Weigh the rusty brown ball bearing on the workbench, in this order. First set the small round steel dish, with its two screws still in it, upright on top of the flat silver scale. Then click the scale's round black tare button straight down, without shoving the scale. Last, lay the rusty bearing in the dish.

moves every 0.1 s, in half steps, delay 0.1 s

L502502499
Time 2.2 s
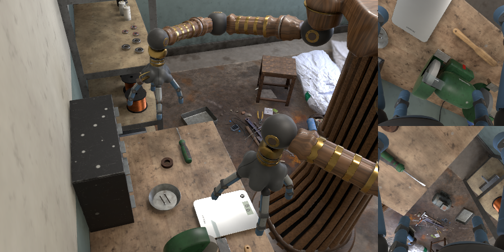C544 R467733534492599489481510598195t500390679i609500679m500609679r391500679e536687621 L549707395493600506600506505195t500610679i610500679m500390679r390500679e645649343

R506504489500496504500t500506500i494500500m500494500r506500500 L509502496495500504500
R513506469500490511500t500512500i489500500m500489500r511500500 L519502488489500511500
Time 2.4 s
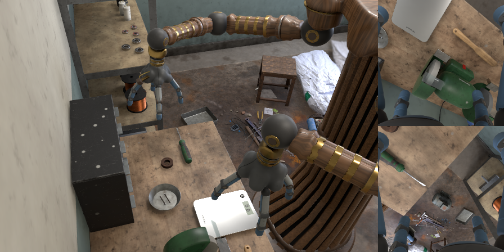C544 R467733534492599488480510598195t500391679i609500679m500609679r391500679e536687621 L549707395493600506600507505195t500610679i610500679m500390679r390500679e645650343

R521510449500482515500t500511500i489500500m500489500r511500500 L529500480485498517500
R525514432501478519500t500508500i489500500m500489500r511500500e494508485 L535500475483498517500
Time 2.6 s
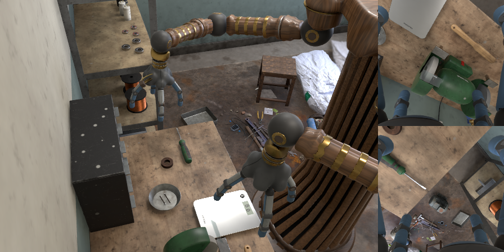C544 R469734529488599488475509596181t500400679i601500679m500601679r399500679e536688620 L551707393488599501599512505195t500610679i610500679m500390679r390500679e649649342

R528520424502474521500t500505500i489500500m500489500r511500500e493508483 L542502470481498516500
R530520419502472521500t500505500i489500500m500489500r511500500e490510474 L546502464481496516500
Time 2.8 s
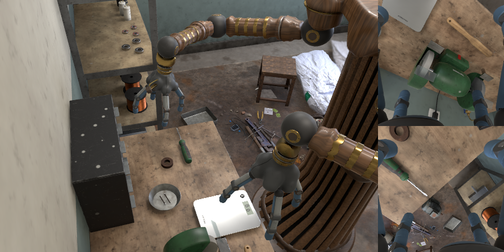C544 R471735521481597487466506594170t500404679i594500679m500594679r406500679e536689619 L555707390481598494598519505195t500610679i610500679m500390679r390500679e656648342

R533520414501470519500t500506500i489500500m500489500r511500500e487510467 L553502460480496514500
R533524409502470516500t500507500i489500500m500489500r511500500e483502462 L556502456481498512500
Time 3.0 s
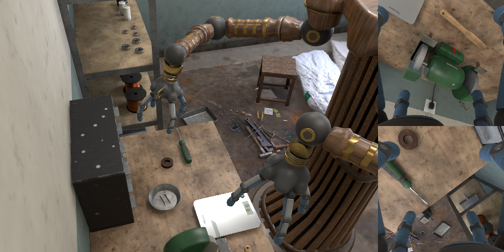C544 R475737512476596486455502589160t500408679i587500679m500587679r413500679e534690616 L560707385475596486597526505195t500610679i610500679m500390679r390500679e664647341

R532524408504468511500t500508500i489500500m500489500r511500500 L550502459481498512500
R532522408506468509500t500508500i489500500m500489500r511500500 L545504463482496514500
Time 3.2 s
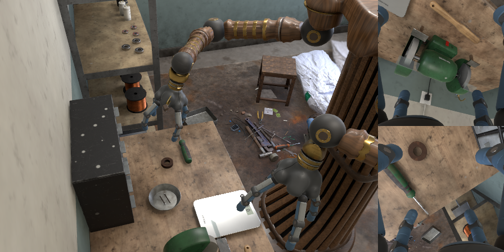C544 R478740502472595484445498584148t500412679i580500679m500580679r420500679e532691611 L566707380471593479595530503195t500610679i610500679m500390679r390500679e673647342

R530520408506468509500t500509500i489500500m500489500r511500500e478498433 L541504469484496513500
R530520408507466506500t500509500i489500500m500489500r511500500e478490433 L535502475485498510500
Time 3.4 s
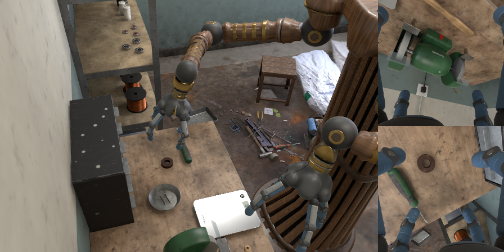C544 R481742492471594483435494576136t500418679i574500679m500574679r426500679e530691604 L570707376466590473593536502195t500610679i610500679m500390679r390500679e682648343

R529516411507466506500t500509500i488500500m500488500r512500500e479486431 L527502481488500509500
R529516415507468506500t500509500i488500500m500488500r512500500e483492429 L520502486490500508500
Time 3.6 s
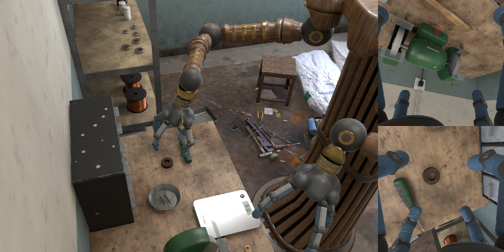C544 R484744481471594482426490567124t500424679i567500679m500567679r433500679e527690597 L574707373463587468592539501195t500610679i610500679m500390679r390500679e688648344

R528512418507468506500t500510500i488500500m500488500r512500500e486492432 L513502490
R526512425506466509500t500511500i487500500m500487500r513500500e489490440 L507502495
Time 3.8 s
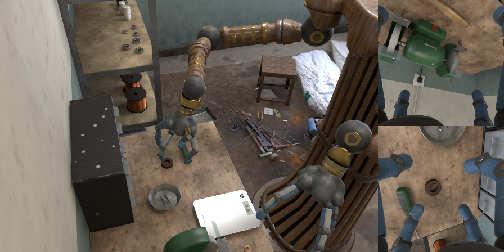C544 R487746472472594482419486557110t500430679i560500679m500560679r440500679e525689589 L576707372460585465591542499195t500610679i610500679m500390679r390500679e693650345

R523514433504468511500t500512500i487500500m500487500r513500500e492490454
R521514440503468512500t500513500i487500500m500487500r513500500
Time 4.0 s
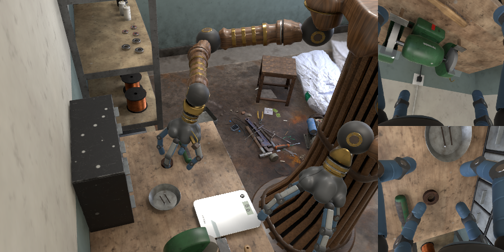C544 R490747464471594480413482545095t500437679i552500679m500552679r448500679e524688582 L576707371460585465591542499195t500610679i610500679m500390679r390500679e694650345

R519514451503468512500t500513499i487500499m500487499r513500499
R515518462503468512500t500513499i487500499m500487499r513500499
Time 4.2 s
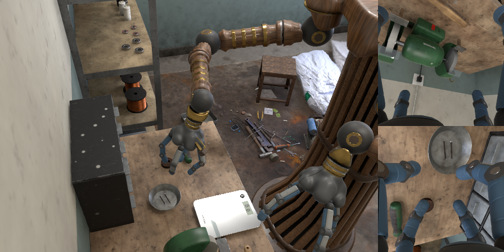C544 R492748457469592478409478534079t500445679i544500679m500544679r456500679e523687577 L576707371461585465591542499195t500610679i610500679m500390679r390500679e694650345

R509524475502472510500t500513500i487500500m500487500r513500500
R506526487499476509500t500512500i488500500m500488500r512500500
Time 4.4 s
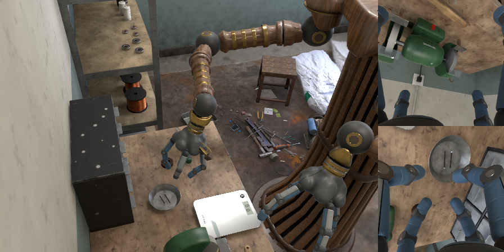C544 R494750453468591475406473523063t500454679i536500679m500536679r464500679e523688574 L576707371461585465591542500195t500610679i610500679m500390679r390500679e694650345

R503522497500484506500t500512500i493500500m500494500r505500500
R502510499t500512500i494500500m500494500r506500500e500496504
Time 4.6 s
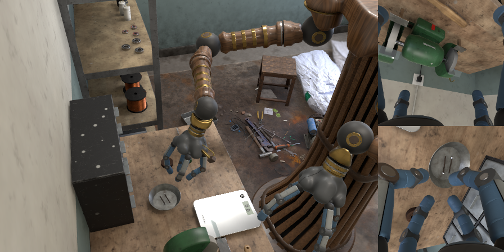C544 R494753452467591473406470515048t500462679i529500679m500529679r471500679e523689574 L576707371461585465591542499195t500610679i610500679m500390679r390500679e694650345

Rt500512500r504500500
Rt500505498i489500496m500489496r512500496
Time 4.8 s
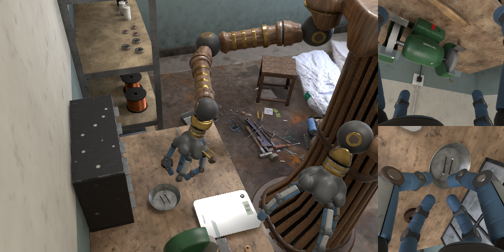C544 R494753452467590473406469514038t500469679i527500679m500527679r473500679e523689575 L576707371461585465591542499195t500610679i610500679m500390679r390500679e694650345

Rt500502500i499500500m500499500r502500500
Rt500503499i496500498m500496498r504500498
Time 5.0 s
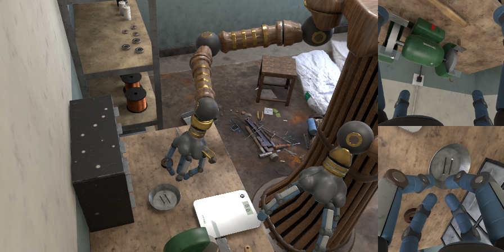C544 R494753452467590473406470514029t500473678i521500678m500522677r479500677e523689575 L576707371461585465591542499195t500610679i610500679m500390679r390500679e694650345

Rt500509497i491500495m500490495r509500495
R501504502t500499500i501500500m500501500r498500500 L503502501
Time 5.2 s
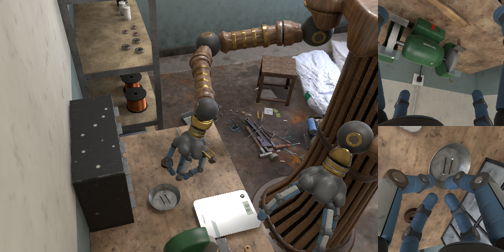C544 R494753452467590473406470514026t500475678i521500677m500521677r479500677e523689575 L576707371461585465591542499195t500610679i610500679m500390679r390500679e694650345

Rt500498502i506500503m500506503r494500503
Ri508500504m500508504r492500504
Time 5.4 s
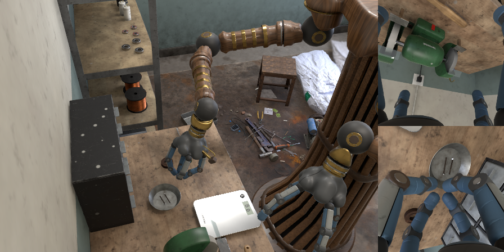C544 R494754452467590473406470514022t500477677i519500676m500519676r481500676e523689575 L576707371461585465591542499195t500610679i610500679m500390679r390500679e694650345

Rt500500501 L500502500
hold
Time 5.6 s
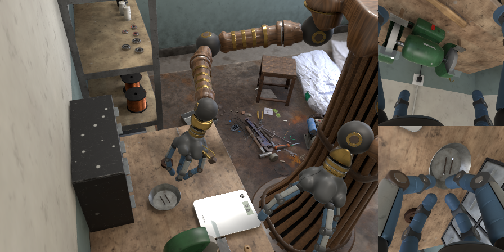C544 R494754452467590473406470514029t500475679i524500679m500524679r476500679e523689575 L576707371461585465591542499195t500610679i610500679m500390679r390500679e694650345

R500506500
R500522500
R500542500
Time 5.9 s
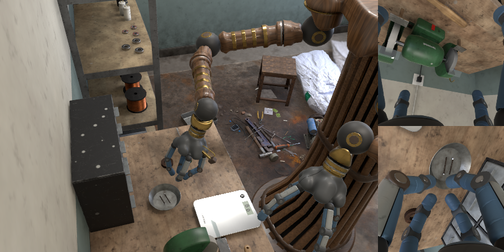C544 R494754452467590473406470514029t500475679i524500679m500524679r476500679e524689575 L576707371461585465591542499195t500610679i610500679m500390679r390500679e694650345

R501562502498498501500e507530502
R498572501e508532503
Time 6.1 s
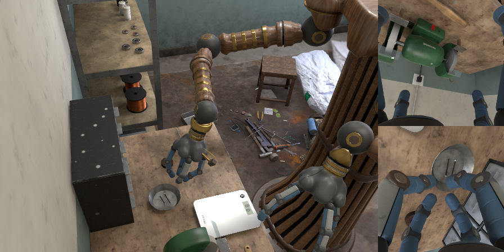C544 R494758452467590473406470514029t500475679i524500679m500524679r476500679e524692575 L576707371461585465591542499195t500610679i610500679m500390679r390500679e694650345

R495566498
R490552491t500504500i497500500m500497500r503500500
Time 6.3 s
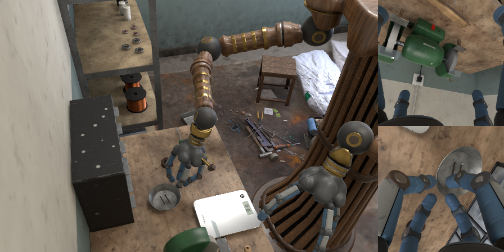C544 R494766452467590472406470513029t500475679i524500679m500524679r476500679e525695575 L576707371461585465591542499195t500610679i610500679m500390679r390500679e694650345

R490538491t500505500i495500500m500495500r505500500
R493526494t500505500i495500500m500495500r505500500
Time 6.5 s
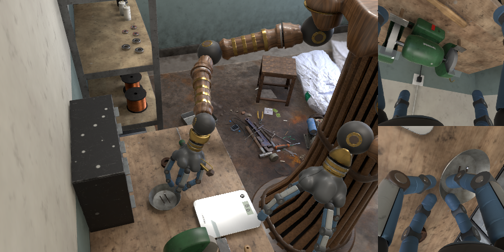C544 R492772451467590472406470513028t500476679i524500679m500524679r476500679e526699574 L576707371461585465591542499195t500610679i610500679m500390679r390500679e694650345

Rt500505500i494500500m500494500r505500500
R500504500t500505500i494500500m500494500r505500500
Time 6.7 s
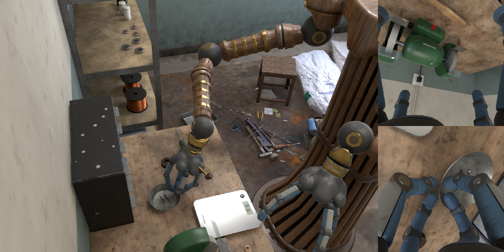C544 R492775450467590472406470513021t500480679i521500679m500520679r479500679e526701572 L576707371461585465591542500195t500610679i610500679m500390679r390500679e694650345

Rt500505500i494500500m500494500r506500500
Rt500506499i494500499m500494499r506500499
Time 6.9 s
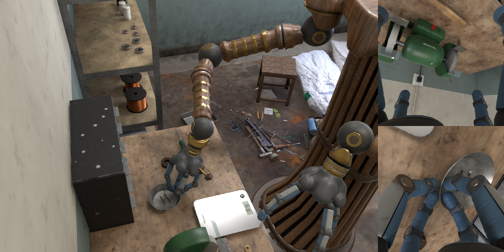C544 R491775450467590472406469513015t500483679i518500680m500517679r482500679e526701572 L576707371461585465591542499195t500610679i610500679m500390679r390500679e694650345

Rt500506499i493500499m500494499r506500499
Rt500500499i493499499m500499499r503500499
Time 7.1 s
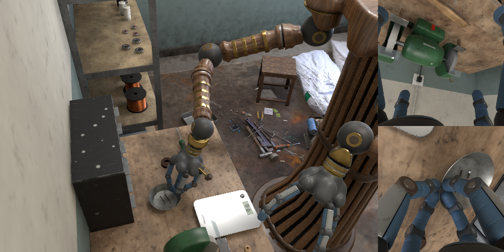C544 R491775450467590472406469513010t500485679i515501680m500515680r485500679e526701572 L576707371461585465591542499195t500610679i610500679m500390679r390500679e694650345

Ri493499499r500500499
Rt500503499i496499498m499496498r502500499
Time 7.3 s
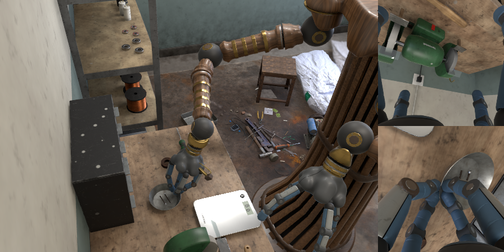C544 R492775450467590472406469513008t500486680i513501680m501514680r487500679e526701572 L576707371461585465591542499195t500610679i610500679m500390679r390500679e694650345

Rt500512495i487499492m500485492r514501493
Rt500519490i477499484m500474485r524501485
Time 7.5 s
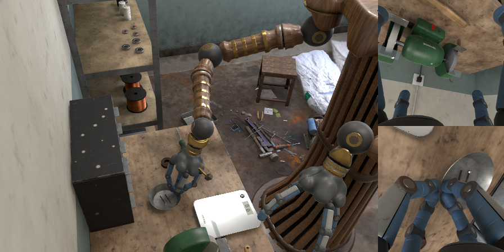C544 R491775450467590472406469513010t500485679i511501680m500514679r486499679e526701572 L576707371461585465591542499195t500610679i610500679m500390679r390500679e694650345

R500496500t500522486i471498479m500469479r529501480
R500478500m499470479r527501481e494480500
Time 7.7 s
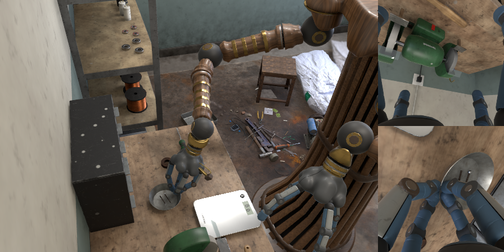C544 R491775450467590472406469513005t500488679i511502679m500513679r489499678e526701572 L576707371461585465591542499195t500610679i610500679m500390679r390500679e694650345

R507460497t500520487e491470499
R532450489500498500500i471498479r526501482e493474492
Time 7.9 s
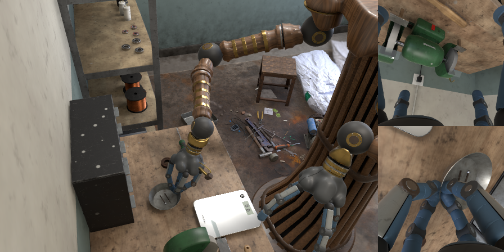C544 R491773450467590472406469513004t500488679i510502679m500512679r490499678e526699573 L576707371461585465591542499195t500610679i610500679m500390679r390500679e694650345

R557450480500496500500e494478485
R579460471500494500500e495482476
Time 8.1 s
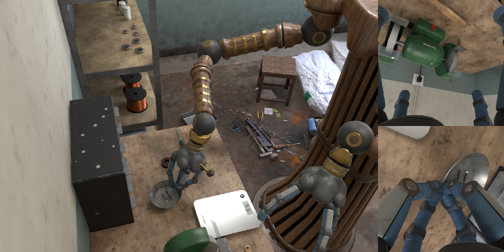C544 R494768449467590472406469513004t500488679i510502679m500512679r490499678e525696572 L576707371461585465591542499195t500610679i610500679m500390679r390500679e694650345

R594472465e497488465
R599486463502496499500e500498457
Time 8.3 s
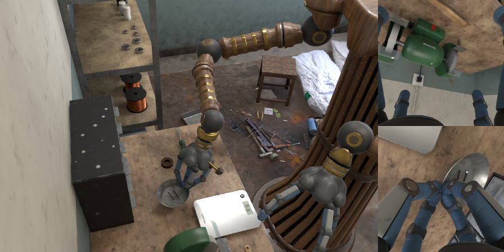C544 R503763446468590471405469511004t500488679i510502679m500512679r490499678e525694570 L576707371461585465591542500195t500610679i610500679m500390679r390500679e694650345

R600496465502496499500r525502483e502502452
R601504466500496500500e504506451
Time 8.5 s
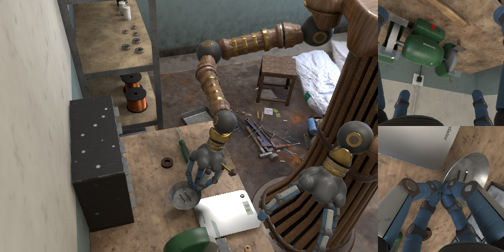C544 R513761442468590471405470509004t500488679i510502679m500512679r490499678e525694565 L576707371461585465591542500195t500610679i610500679m500390679r390500679e694650345

R599508467500494500500e507512452
R591512470e508512454
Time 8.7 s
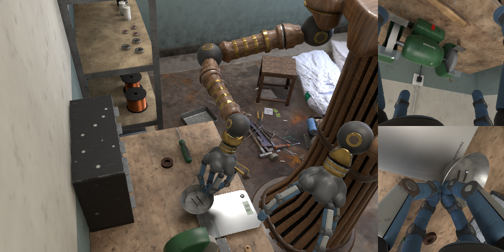C544 R524761438468590471405469508004t500488679i510502679m500512679r490499678e525695560 L576707371461585465591542500195t500610679i610500679m500390679r390500679e694650345

R578518475500496500500e509514458
R557530482499496498500e510520470
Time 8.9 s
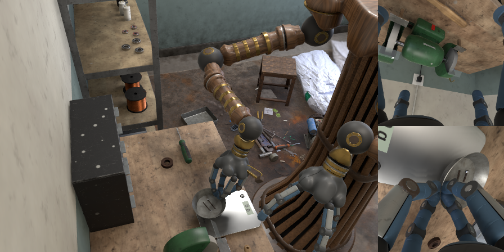C544 R535762435469590470405469506004t500488679i510502679m500512679r490499678e526696555 L576707371461585465591542499195t500610679i610500679m500390679r390500679e694650345

R533538491499496498500e509520484
R512532497500498500500
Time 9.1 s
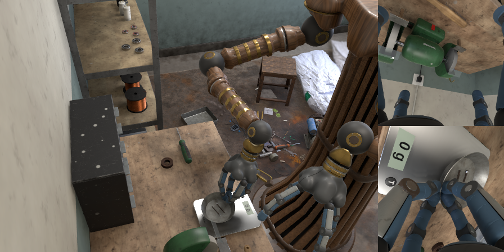C544 R542765432470590470405470505004t500488679i510502679m500512679r490499678e527699551 L576707371461585465591542500195t500610679i610500679m500390679r390500679e694650345

R504524500t500514492i478498486m500478487r518502489
R502516499t500504498i493499496m500493497r505501497
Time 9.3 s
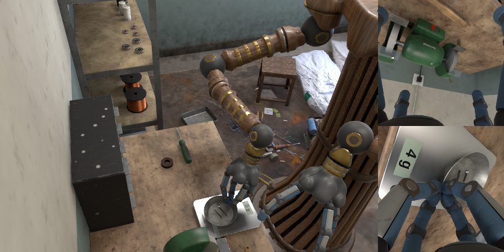C544 R543769432470590470405470504004t500488679i510502679m500512679r490499678e528700550 L576707371461585465591542499195t500610679i610500679m500390679r390500679e694650345

R500508500t500499500i501500500m500501500r499500500
Ri501500500m500501500
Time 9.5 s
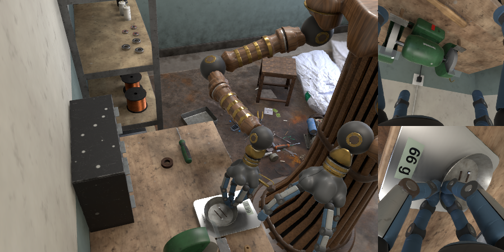C544 R543770432470590470405470504005t500488679i511502679m500512679r489499678e528702550 L576707371461585465591542500195t500610679i610500679m500390679r390500679e694650345

Rt500499499i501500499m500502499r499501499
Rt500499499i502500499m500502499r498501499
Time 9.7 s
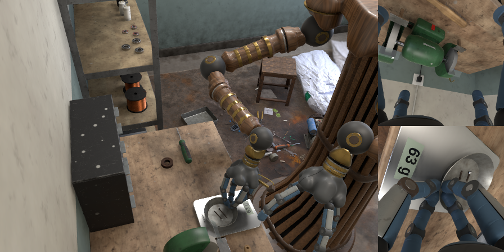C544 R543771432470590470405470504009t500486680i512502680m501514680r487498679e528702550 L576707371461585465591542500195t500610679i610500679m500390679r390500679e694650345

Rt500495499i508499499m500505499r494501499
Rt500490500i513498500m500508500r488501501
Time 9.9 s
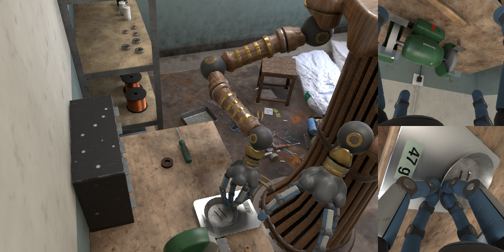C544 R543771432470590470405470504011t500485679i513502679m501515679r487499678e528702550 L576707371461585465591542500195t500610679i610500679m500390679r390500679e694650345

Rt500492500i511498500
Ri505499500r494501501
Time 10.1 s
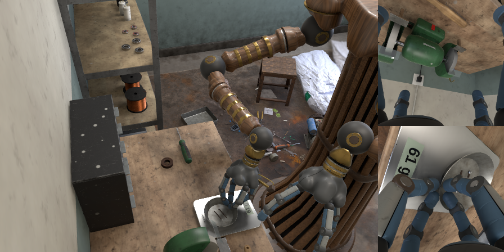C544 R543771432470590470405470504019t500480679i519501678m501519678r482499677e528702550 L576707371461585465591542500195t500610679i610500679m500390679r390500679e694650345

R501498502
R507484508
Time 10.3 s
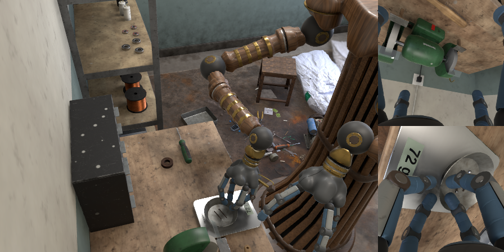C544 R543770432470590470405470504027t500476679i524500678m501523679r476500679e528702550 L576707371461585465591542500195t500610679i610500679m500390679r390500679e694650345

R513470512499502498500t500496500i503500500m499504500r497500500
R517470515494506491500m499505500r496500500
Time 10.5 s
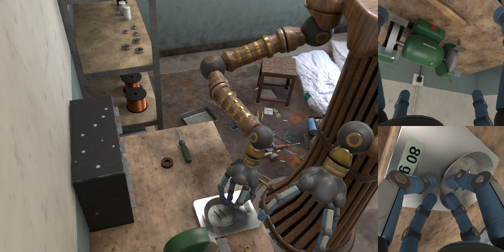C544 R544769432470590470405470504028t500476679i524500678m501523679r476500678e528701551 L576707371461585465591542499195t500610679i610500679m500390679r390500679e694650345

R521476515490510485500e499508530
R520488513486514482500m500502500 L501502502
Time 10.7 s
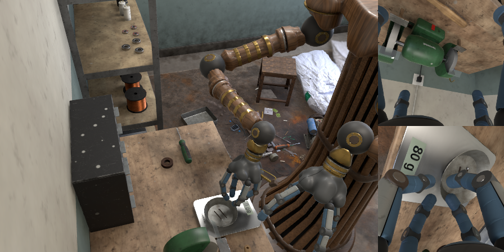C544 R546765434472591468404472506033t500473679i526500678m500526679r474500678e528701553 L576707371461585465591542499195t500610679i610500679m500390679r390500679e694650345

R522496511485516478500
R527498513484518476500
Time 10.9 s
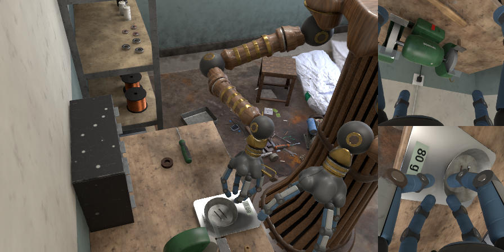C544 R548763435476591465403479513036t500472679i527500678m500528679r472500678e528703557 L576707371461585465591542499195t500610679i610500679m500390679r390500679e694650345

R527496513485516478500
R522506511489512483500
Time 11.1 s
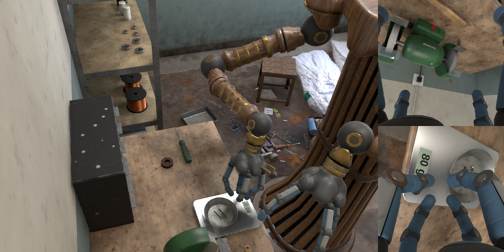C544 R551763436482590461403489520036t500472679i527500678m500528679r472500679e529709561 L576707371461585465591542499195t500610679i610500679m500390679r390500679e694650345

R511514506491508488500e510524524
R507512502496504495500
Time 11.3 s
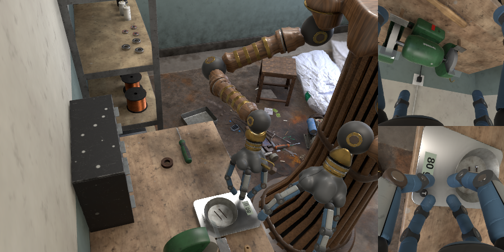C544 R553763437486590458403497525036t500472679i527500678m500528679r472500679e531713565 L576707371461585465591542499195t500610679i610500679m500390679r390500679e694650345

hold
hold
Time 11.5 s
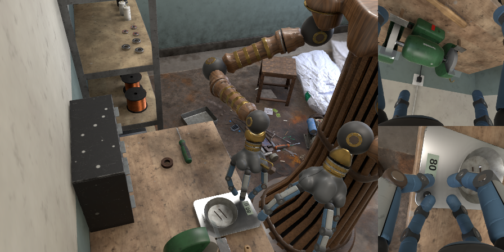C544 R554764438487589456404500527036t500472679i527500678m500528679r472500679e532714566 L576707371461585465591542499195t500610679i610500679m500390679r390500679e694650345

hold
R499502503
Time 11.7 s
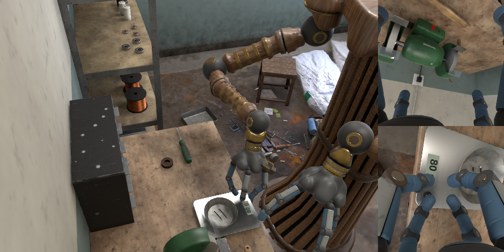C544 R554764438487589456404500527036t500472679i527500678m500528679r472500679e532714566 L576707371461585465591542500195t500610679i610500679m500390679r390500679e694650345

R499506503
R500510500
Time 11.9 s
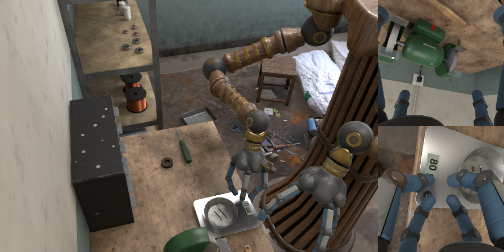C544 R554764438487589456404500527036t500472679i527500678m500528679r472500679e532714566 L576707371461585465591542499195t500610679i610500679m500390679r390500679e694650345

R500512500
R500512500
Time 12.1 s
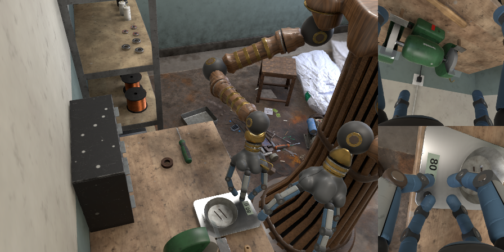C544 R554765438487589456404500527036t500472679i527500678m500528679r472500679e532715567 L576707371461585465591542499195t500610679i610500679m500390679r390500679e694650345

R499510503
R499510503
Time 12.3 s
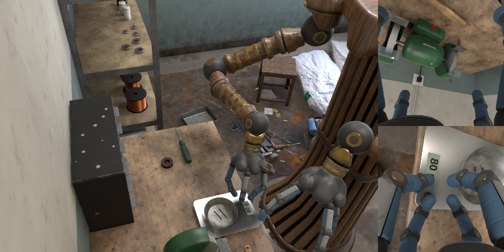C544 R554766438487589456404500527036t500472679i527500678m500528679r472500679e532715567 L576707371461585465591542499195t500610679i610500679m500390679r390500679e694650345

R500512500
R500512500
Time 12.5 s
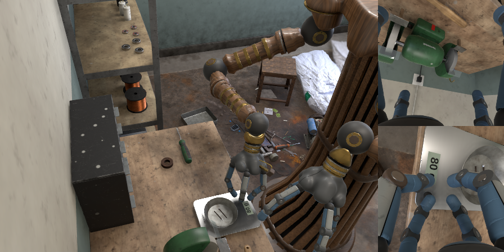C544 R554767438487589456404500527036t500472679i527500678m500528679r472500679e532716567 L576707371461585465591542499195t500610679i610500679m500390679r390500679e694650345

R500510500
R501510502
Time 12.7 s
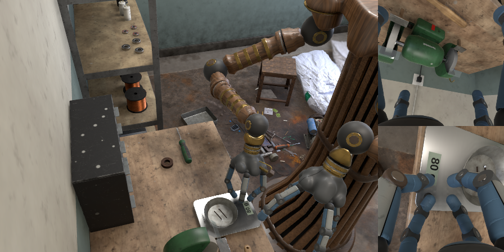C544 R554768438487589456404500527036t500472679i527500678m500528679r472500679e533717567 L576707371461585465591542499195t500610679i610500679m500390679r390500679e694650345

R501510502
R500508500
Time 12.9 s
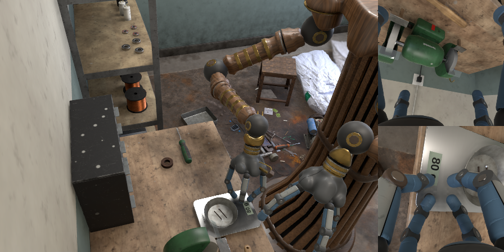C544 R554769438487589456404500527036t500472679i527500678m500528679r472500678e533717567 L576707371461585465591542499195t500610679i610500679m500390679r390500679e694650345

R498508501
R500510500r500500501
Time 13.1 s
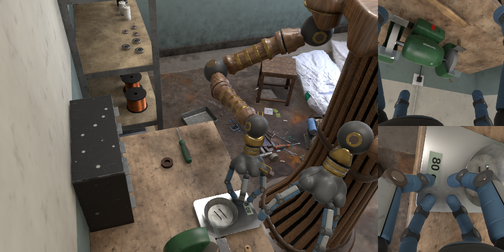C544 R554770438487589456404500527036t500472679i527500678m500528679r473500678e533718567 L576707371461585465591542499195t500610679i610500679m500390679r390500679e694650345

R500512500r499500501
R500512500e499498503
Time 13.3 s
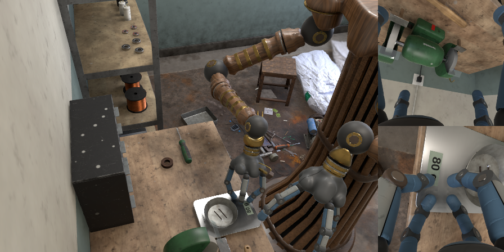C544 R554771438487589457404500527036t500472679i527500678m500528679r475500677e533718568 L576707371461585465591542499195t500610679i610500679m500390679r390500679e694650345

R500512500r495500503
R500514500r493500504
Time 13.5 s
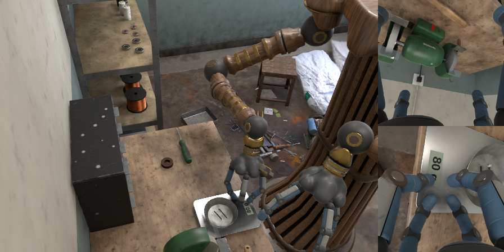C544 R554771438487589457404500527036t500472679i527500678m500528679r477500676e533718568 L576707371461585465591542499195t500610679i610500679m500390679r390500679e694650345

Rr491500504
R500500500r489500505
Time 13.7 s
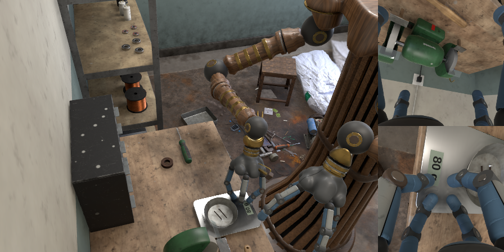C544 R554772438487589457404500527036t500472679i527500678m500528679r480500675e533718568 L576707371461585465591542499195t500610679i610500679m500390679r390500679e694650345

Rr486500506
Rr487501506
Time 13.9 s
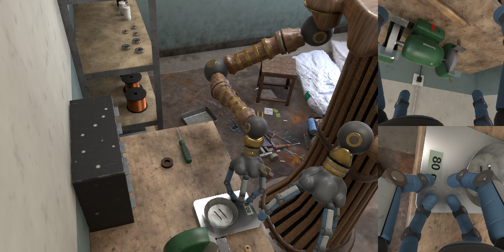C544 R553771438487589457404500527036t500472679i527500678m500528679r477500677e533718568 L576707371461585465591542500195t500610679i610500679m500390679r390500679e694650345

Rr487501505
Rr486501505
Rr486501505
R501498502r485501506
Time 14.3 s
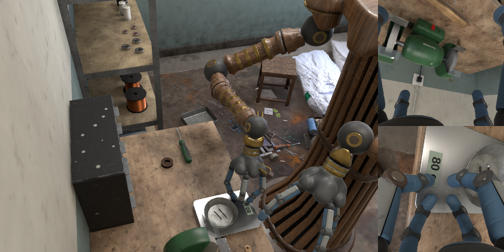C544 R554771438487589456404500527036t500472679i527500678m500528679r476500677e533718568 L576707371461585465591542500195t500610679i610500679m500390679r390500679e694650345

R499482503502502499500r485501506
R490468513504504499500t500495500i506500500m500505500r481500504
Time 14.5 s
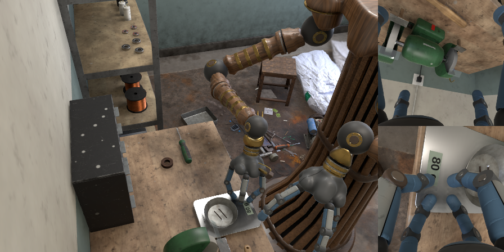C544 R554770438487589456404500527036t500472679i527500678m500528679r473500679e533718568 L576707371461585465591542500195t500610679i610500679m500390679r390500679e694650345

R470460533506508500500t500489500i511500500m500511500r479500501e485466517
R450460552509510501500t500489500i511500500m500511500r493500497e483460533
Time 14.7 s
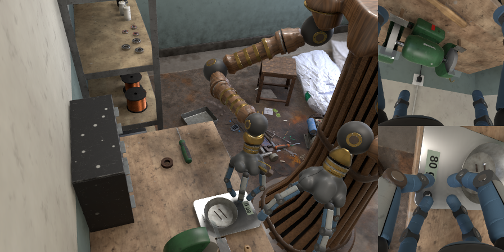C544 R553767439487590458404500529038t500471679i528500678m500529679r462501683e532716567 L576707371461585465591542499195t500610679i610500679m500390679r390500679e694650345

R434468563511510500500r503500497e486464546
R424478564510508498500t500498500r507500497e489468554
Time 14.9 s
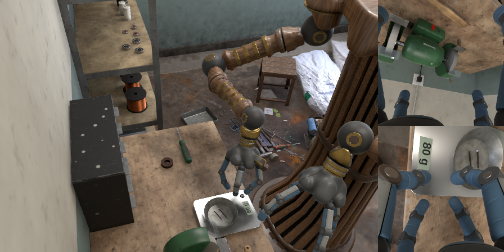C544 R547762445485591461405498532054t500462679i536500678m500536679r453500681e530712571 L576707371461585465591542499195t500610679i610500679m500390679r390500679e694650345

R417484563508508499500e492470557
R417490561508508499500e497474551
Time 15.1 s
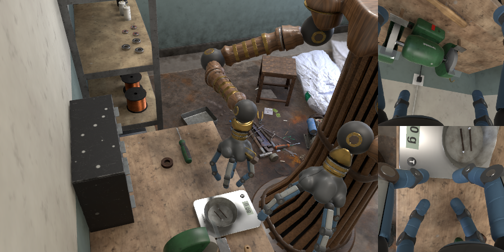C544 R539759452484592465406498535059t500460679i539500678m500539679r458500679e529708577 L576707371461585465591542499195t500610679i610500679m500390679r390500679e694650345

R414494560507508502500e499476548
R413498556506508504500r501500500e501480547
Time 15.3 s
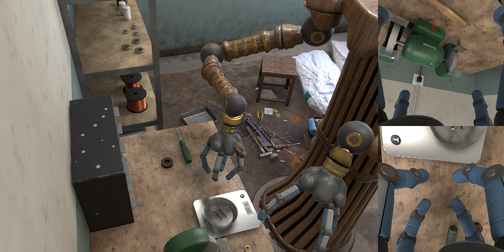C544 R530758459484593468407497538060t500460679i539500678m500539679r459500679e529706583 L576707371461585465591542499195t500610679i610500679m500390679r390500679e694650345

R412500554506510504500e502482542
R411500552504510505500e502482538
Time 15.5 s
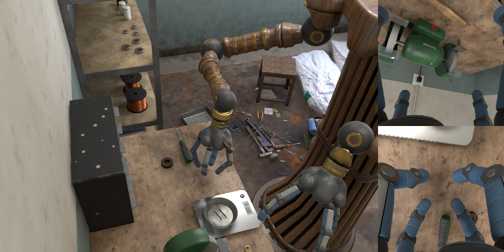C544 R520758465482594471409495540060t500460679i539500678m500539679r459500679e529704589 L576707371461585465591542499195t500610679i610500679m500390679r390500679e694650345

R409502553504508505500e503484535
R411506552506508504500e501480530
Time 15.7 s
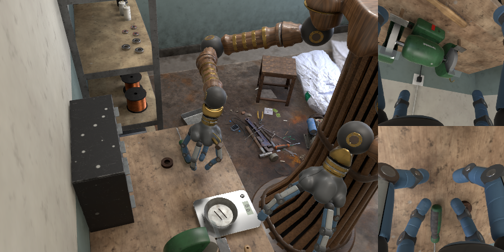C544 R510757471480594473410493544060t500460679i539500678m500539679r460500679e530702593 L576707371461585465591542499195t500610679i610500679m500390679r390500679e694650345

R415508551509510501500
R421510551511512500500
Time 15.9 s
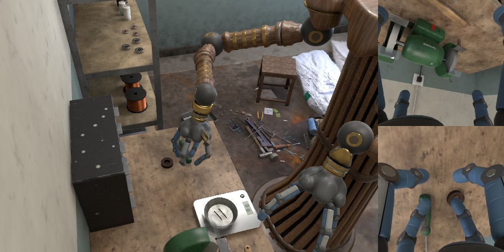C544 R500758477478594475412491546060t500460679i539500678m500539679r460500679e530700597 L576707371461585465591542499195t500610679i610500679m500390679r390500679e694650345

R432514544512510497500
R449522535511510496500
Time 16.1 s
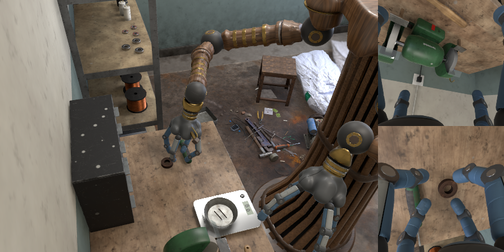C544 R491759483477595480414490549060t500460679i539500678m500539679r460500679e530698598 L576707371461585465591542499195t500610679i610500679m500390679r390500679e694650345

R472530522511508496500e493492483
R488530509509506496500
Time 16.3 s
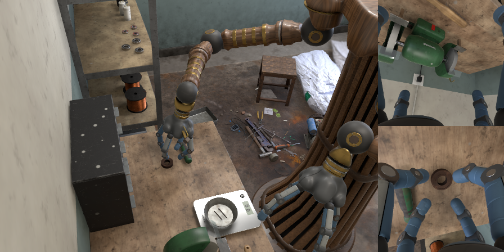C544 R485761487479597485415490552060t500460679i539500678m500539679r460500679e529698597 L576707371461585465591542499195t500610679i610500679m500390679r390500679e694650345

hold
R501504502
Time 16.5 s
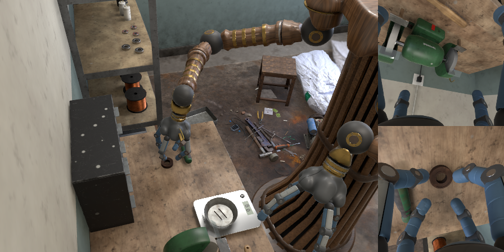C544 R483764488480597489416489554060t500460679i539500678m500539679r460500679e529697595 L576707371461585465591542499195t500610679i610500679m500390679r390500679e694650345

hold
hold
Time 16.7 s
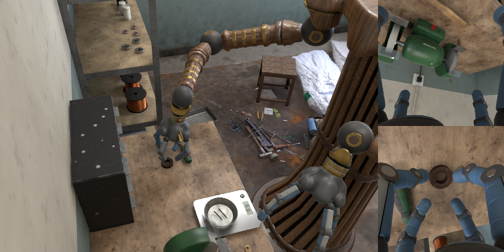C544 R483765488480597489416489554060t500460679i539500678m500539679r460500679e529698595 L576707371461585465591542499195t500610679i610500679m500390679r390500679e694650345

R490514496506500489500
R480528493511500478500
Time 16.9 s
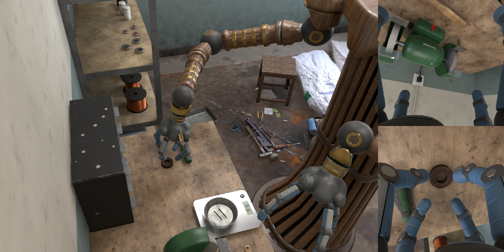C544 R483765488480597489416489554060t500460679i539500678m500539679r460500679e529698595 L576707371461585465591542499195t500610679i610500679m500390679r390500679e694650345

R482542492512500480500
R491550495507500486500t500502500i498500500m500497500r502500500e495508459
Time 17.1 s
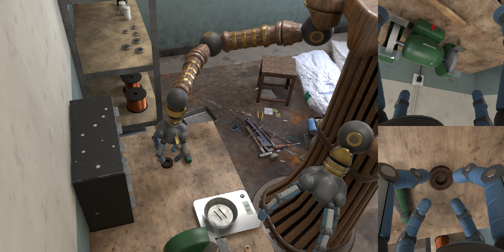C544 R481768488488599493416494553060t500460679i539500678m500539679r460500679e527697589 L576707371461585465591542500195t500610679i610500679m500390679r390500679e694650345

R497542499504500494500t500505500i496500500m500495500r504500500
R498530501m500495500r504500500
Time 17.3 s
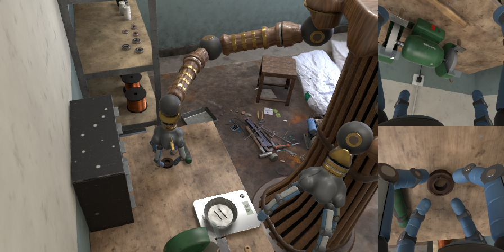C544 R480773487494600497415497553059t500461679i539500678m500539679r460500679e527698584 L576707371461585465591542500195t500610679i610500679m500390679r390500679e694650345

R501518502t500505500i496500500m500495500r505500500
Rt500505500i496500500m500495500r505500500
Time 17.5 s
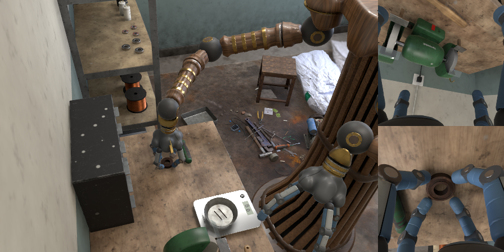C544 R480776487495600497415497553051t500464679i536500679m500536679r463500679e527700583 L576707371461585465591542499195t500610679i610500679m500390679r390500679e694650345

Rt500499500i496500500m500495500
R500502500t500499500i501500500m500500499r505500500
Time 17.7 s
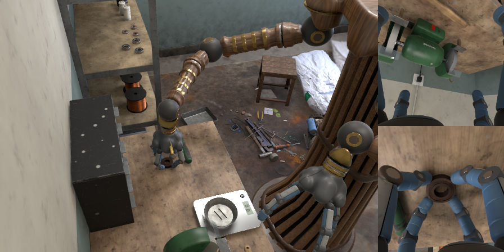C544 R480777487495600497415497553048t500466679i535500679m500534679r466500679e527700583 L576707371461585465591542499195t500610679i610500679m500390679r390500679e694650345

Rt500504498i496500498m500494497r504500498
Rt500510496i489500495m500488494r510500495
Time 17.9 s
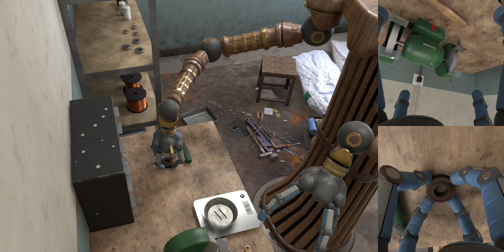C544 R480777487495600497415497553048t500465679i534500679m500533680r467500679e527700583 L576707371461585465591542499195t500610679i610500679m500390679r390500679e694650345

Rt500514494i482500492m500482492r516499492
Ri482500492m500482492
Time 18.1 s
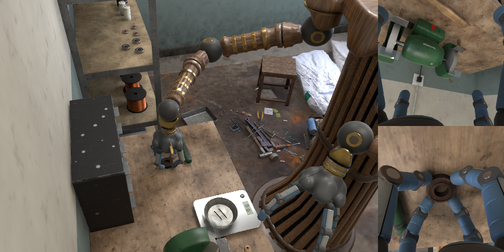C544 R480777487495600497415497553045t500467678i534500678m500532678r468500678e527700583 L576707371461585465591542499195t500610679i610500679m500390679r390500679e694650345

R501498502
R502482499497500503500
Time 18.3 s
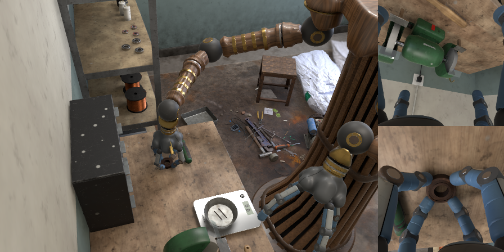C544 R480777487495600497415497553044t500467678i533500678m500531678r469500678e527700583 L576707371461585465591542500195t500610679i610500679m500390679r390500679e694650345

R504466494495500509500
R518458474490500517500
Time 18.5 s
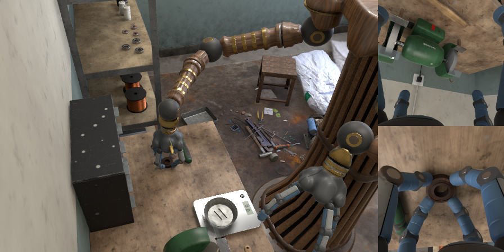C544 R480775487494600497415496553044t500467678i533500678m500531678r469500678e527700584 L576707371461585465591542500195t500610679i610500679m500390679r390500679e694650345

R531460449484500524500e501496514
R544466431483500522500e500498500
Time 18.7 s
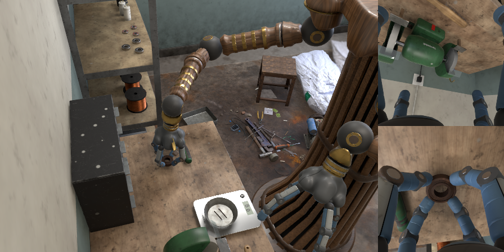C544 R481771485488599493416493554044t500467678i533500678m500531678r469500678e527699586 L576707371461585465591542499195t500610679i610500679m500390679r390500679e694650345

R553470423485498517500e497500482
R561476420487498511500e495502465
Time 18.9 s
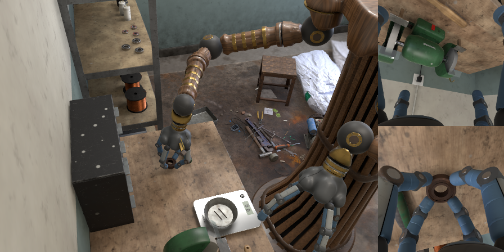C544 R485766477479597487417489554044t500467678i533500678m500531678r469500678e527699586 L576707371461585465591542499195t500610679i610500679m500390679r390500679e694650345

R563478419490500506500e495504455
R566480422493500503500e496504446
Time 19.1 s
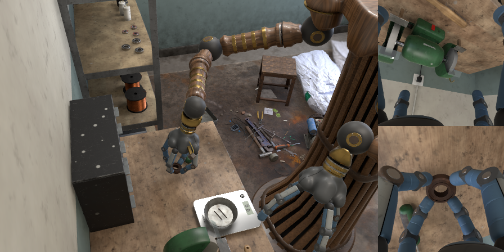C544 R492764468474595482417488554044t500467678i533500678m500531678r469500678e527699583 L576707371461585465591542500195t500610679i610500679m500390679r390500679e694650345

R569482423496498500500e495500439
R569484425497498497500e497498432
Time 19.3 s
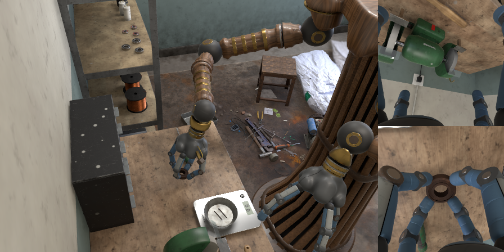C544 R499761459473594479417488555044t500467678i533500678m500531678r469500678e526700577 L576707371461585465591542500195t500610679i610500679m500390679r390500679e694650345

R569486425499500496500e499496427
R571490424502500493500e502494418
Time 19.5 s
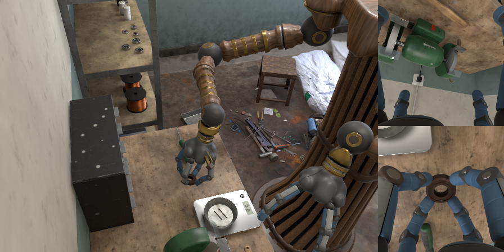C544 R506759451474594478417490554044t500467678i533500678m500531678r469500678e526700569 L576707371461585465591542500195t500610679i610500679m500390679r390500679e694650345

R571494424504500490500m501484493r515500494e505492410
R569500423508498488500e511494403
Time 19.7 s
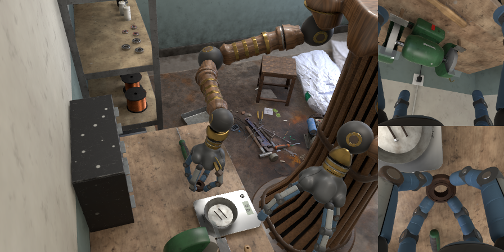C544 R514758442476595479417491554044t500467678i533500678m500531678r469500678e526699560 L576707371461585465591542500195t500610679i610500679m500390679r390500679e694650345

R567508426512498487500e517492396
R560518433517500483500e523490394
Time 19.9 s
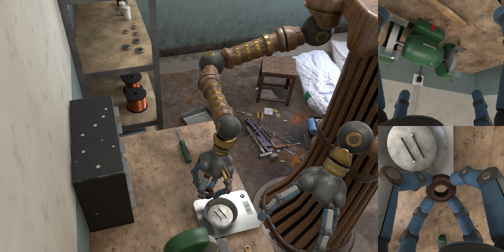C544 R522758434481596482416493554044t500467678i533500678m500531678r469500678e527698550 L576707371461585465591542500195t500610679i610500679m500390679r390500679e694650345

R546528443519500482500e527492401
R527538466516500485500
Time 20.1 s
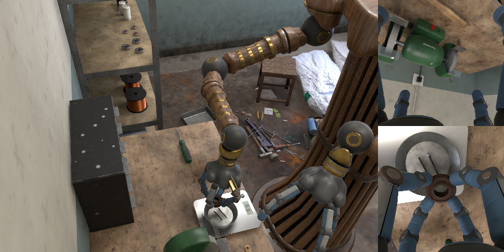C544 R529760426487598488416495553044t500468678i533500678m500531678r469501678e530697538 L576707371461585465591542500195t500610679i610500679m500390679r390500679e694650345

R510542487510500492500
R502536499
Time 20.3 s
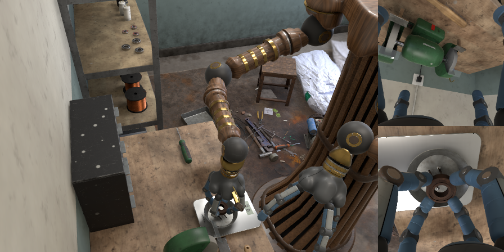C544 R532764422493600495415497553044t500468678i533500678m500531678r469501678e533697529 L576707371461585465591542500195t500610679i610500679m500390679r390500679e694650345

R501526502502500499500t500510496i487501495m500488495r511500495
R501514502t500503499i496500499m500496499r504500499
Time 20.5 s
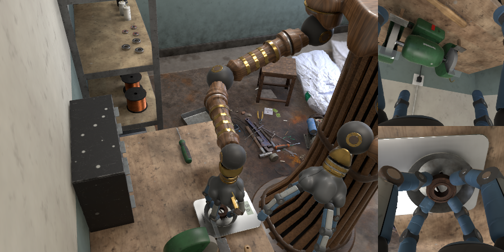C544 R533768422495600497415497553044t500468678i533500678m500531678r469501678e534699528 L576707371461585465591542499195t500610679i610500679m500390679r390500679e694650345

Rt500499500i501500500m500501500r499500500
Rt500499500r499500500
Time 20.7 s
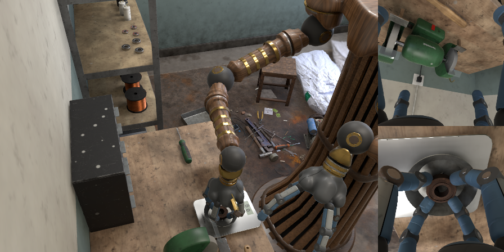C544 R533770422495600498415497553045t500467678i533500679m500531678r469501678e534700527 L576707371461585465591542500195t500610679i610500679m500390679r390500679e694650345

R501502502t500498499i501500499m500501499r498500499
Rt500498500i502500500m500502500
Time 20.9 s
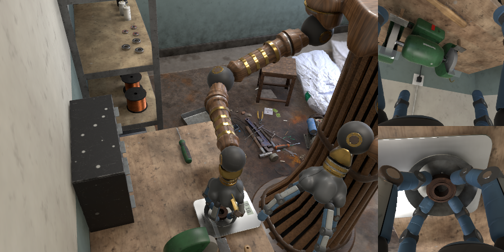C544 R533770422495600498415497553047t500466679i535500679m500533679r467501679e534700527 L576707371461585465591542500195t500610679i610500679m500390679r390500679e694650345

R500502500t500498500i502500500m500502500r498500500
Rt500499500i501500500m500501500r499500500
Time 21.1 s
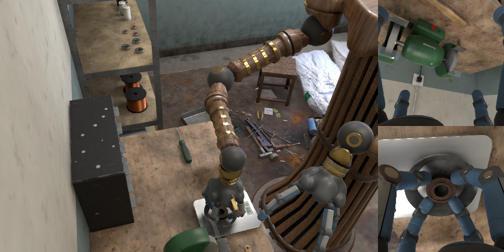C544 R533770422495600498415497553049t500465678i535500678m500533678r467501678e534700527 L576707371461585465591542499195t500610679i610500679m500390679r390500679e694650345

Rm500502500r497500501
Rm500502500r497499501
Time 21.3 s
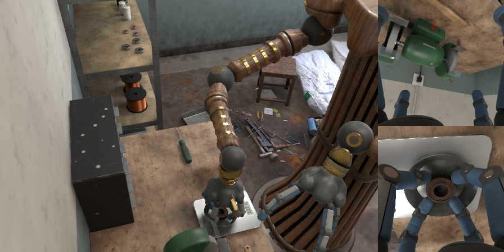C544 R533770422495600498415497553051t500464678i536500678m500534678r466501678e534700527 L576707371461585465591542499195t500610679i610500679m500390679r390500679e694650345

Rt500499501
Ri501500500
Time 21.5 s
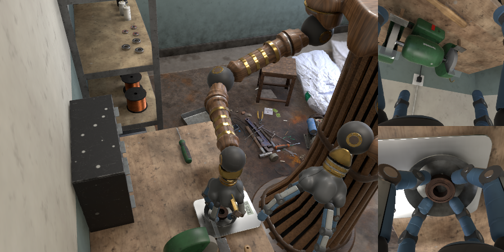C544 R533770422495600498415497553052t500464678i536500678m500536678r464501678e534700527 L576707371461585465591542499195t500610679i610500679m500390679r390500679e694650345

Rm500501500
hold
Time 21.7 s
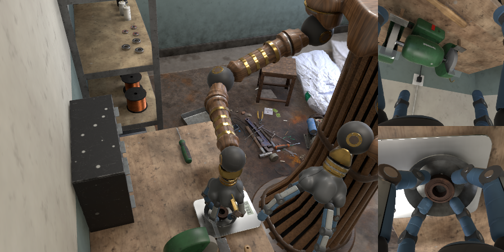C544 R533770422495600498415497553054t500463679i536500678m500536678r464500678e534700527 L576707371461585465591542499195t500610679i610500679m500390679r390500679e694650345

R501490502r498500501
R501468502
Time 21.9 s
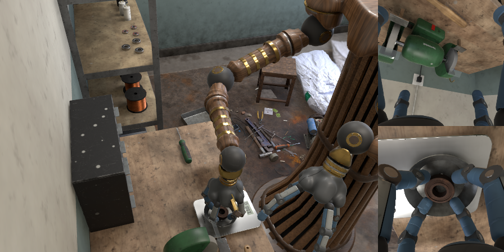C544 R533770422495600498415497553054t500463679i537500678m500537678r464500678e534700527 L576707371461585465591542499195t500610679i610500679m500390679r390500679e694650345

R504450505491500506500t500495499i505500500m500506500r494500500e484476519
R509440512479500513500t500489500i511500501m500511501r489500500e475482551
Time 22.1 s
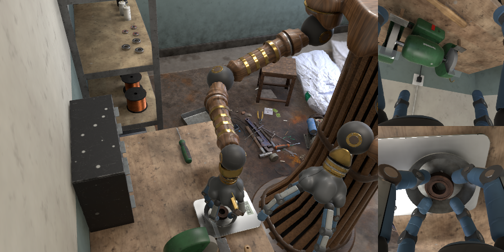C544 R533766422495600498415497553055t500463679i537500678m500537678r463500679e534699527 L576707371461585465591542499195t500610679i610500679m500390679r390500679e694650345

R516432524474498515500t500489500i512500501m500512501r489500500e472490571
R523424536474498515500m500508500r492500500e475492577
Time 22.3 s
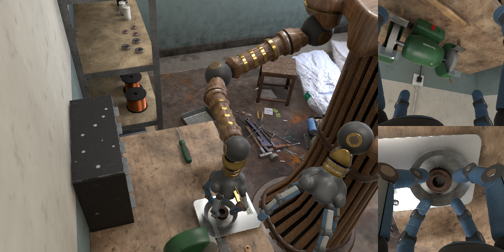C544 R533760423490599490415497553065t500457679i542500679m500542679r458500679e531697533 L576707371461585465591542499195t500610679i610500679m500390679r390500679e694650345

R526426537477500513500i504500500e479490571
R521434532480500510500e484490558
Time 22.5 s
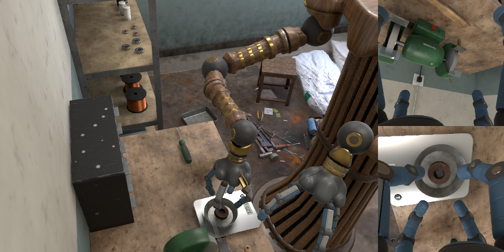C544 R536751426484597480415497553078t500451679i549500679m500548679r452500679e528696541 L576707371461585465591542499195t500610679i610500679m500390679r390500679e694650345

R517446526484498508500e489490543
R514462518488498507500e493492531
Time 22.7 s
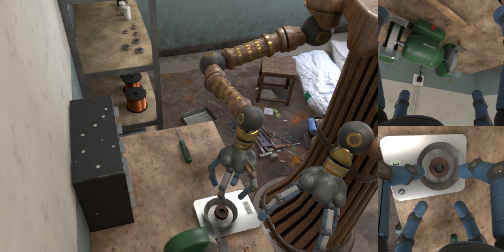C544 R538743430480594472415498553079t500451679i550500679m500550679r450500679e527695548 L576707371461585465591542499195t500610679i610500679m500390679r390500679e694650345

R509478512493500503500
R504492505
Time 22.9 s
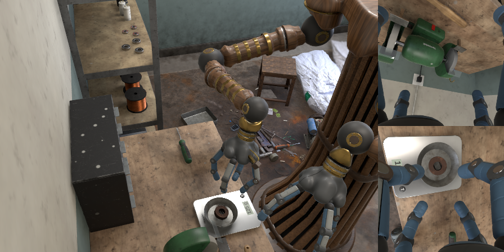C544 R539738431477592467415498553079t500451679i550500679m500550679r450500679e526694552 L576707371461585465591542499195t500610679i610500679m500390679r390500679e694650345

R501500502500500500500
hold
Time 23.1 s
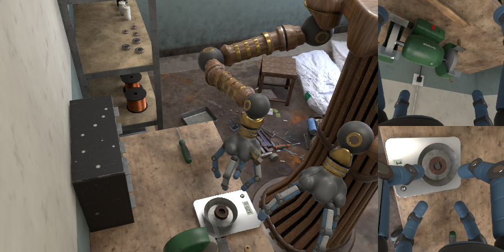C544 R540737432477591466415498553079t500451679i550500679m500550679r450500679e526694553 L576707371461585465591542499195t500610679i610500679m500390679r390500679e694650345

hold
hold
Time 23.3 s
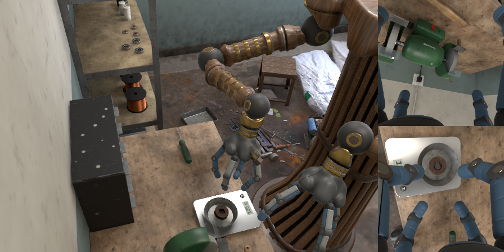C544 R540737432477591466415498553079t500451679i550500679m500550679r450500679e526694553 L576707371461585465591542499195t500610679i610500679m500390679r390500679e694650345

hold
hold
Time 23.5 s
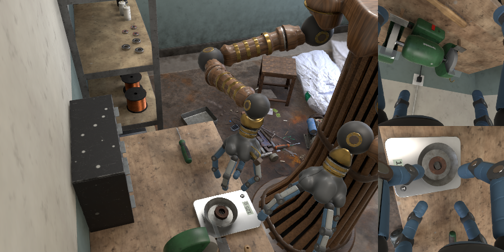C544 R540737432477591466415498553079t500451679i550500679m500550679r450500679e526694553 L576707371461585465591542499195t500610679i610500679m500390679r390500679e694650345

hold
hold
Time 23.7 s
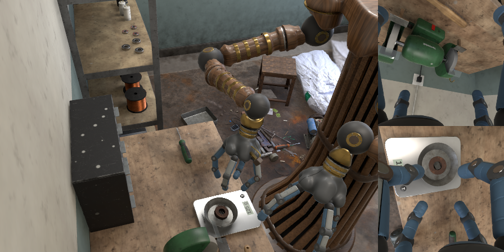C544 R540737432477591466415498553079t500451679i550500679m500550679r450500679e526694553 L576707371461585465591542499195t500610679i610500679m500390679r390500679e694650345

hold
hold
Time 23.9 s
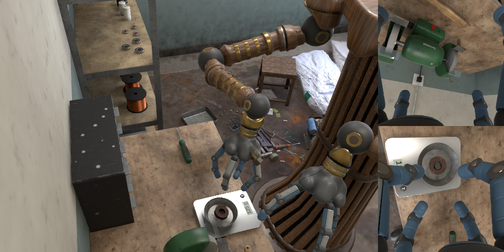C544 R540737432477591466415498553079t500451679i550500679m500550679r450500679e526694553 L576707371461585465591542499195t500610679i610500679m500390679r390500679e694650345

done
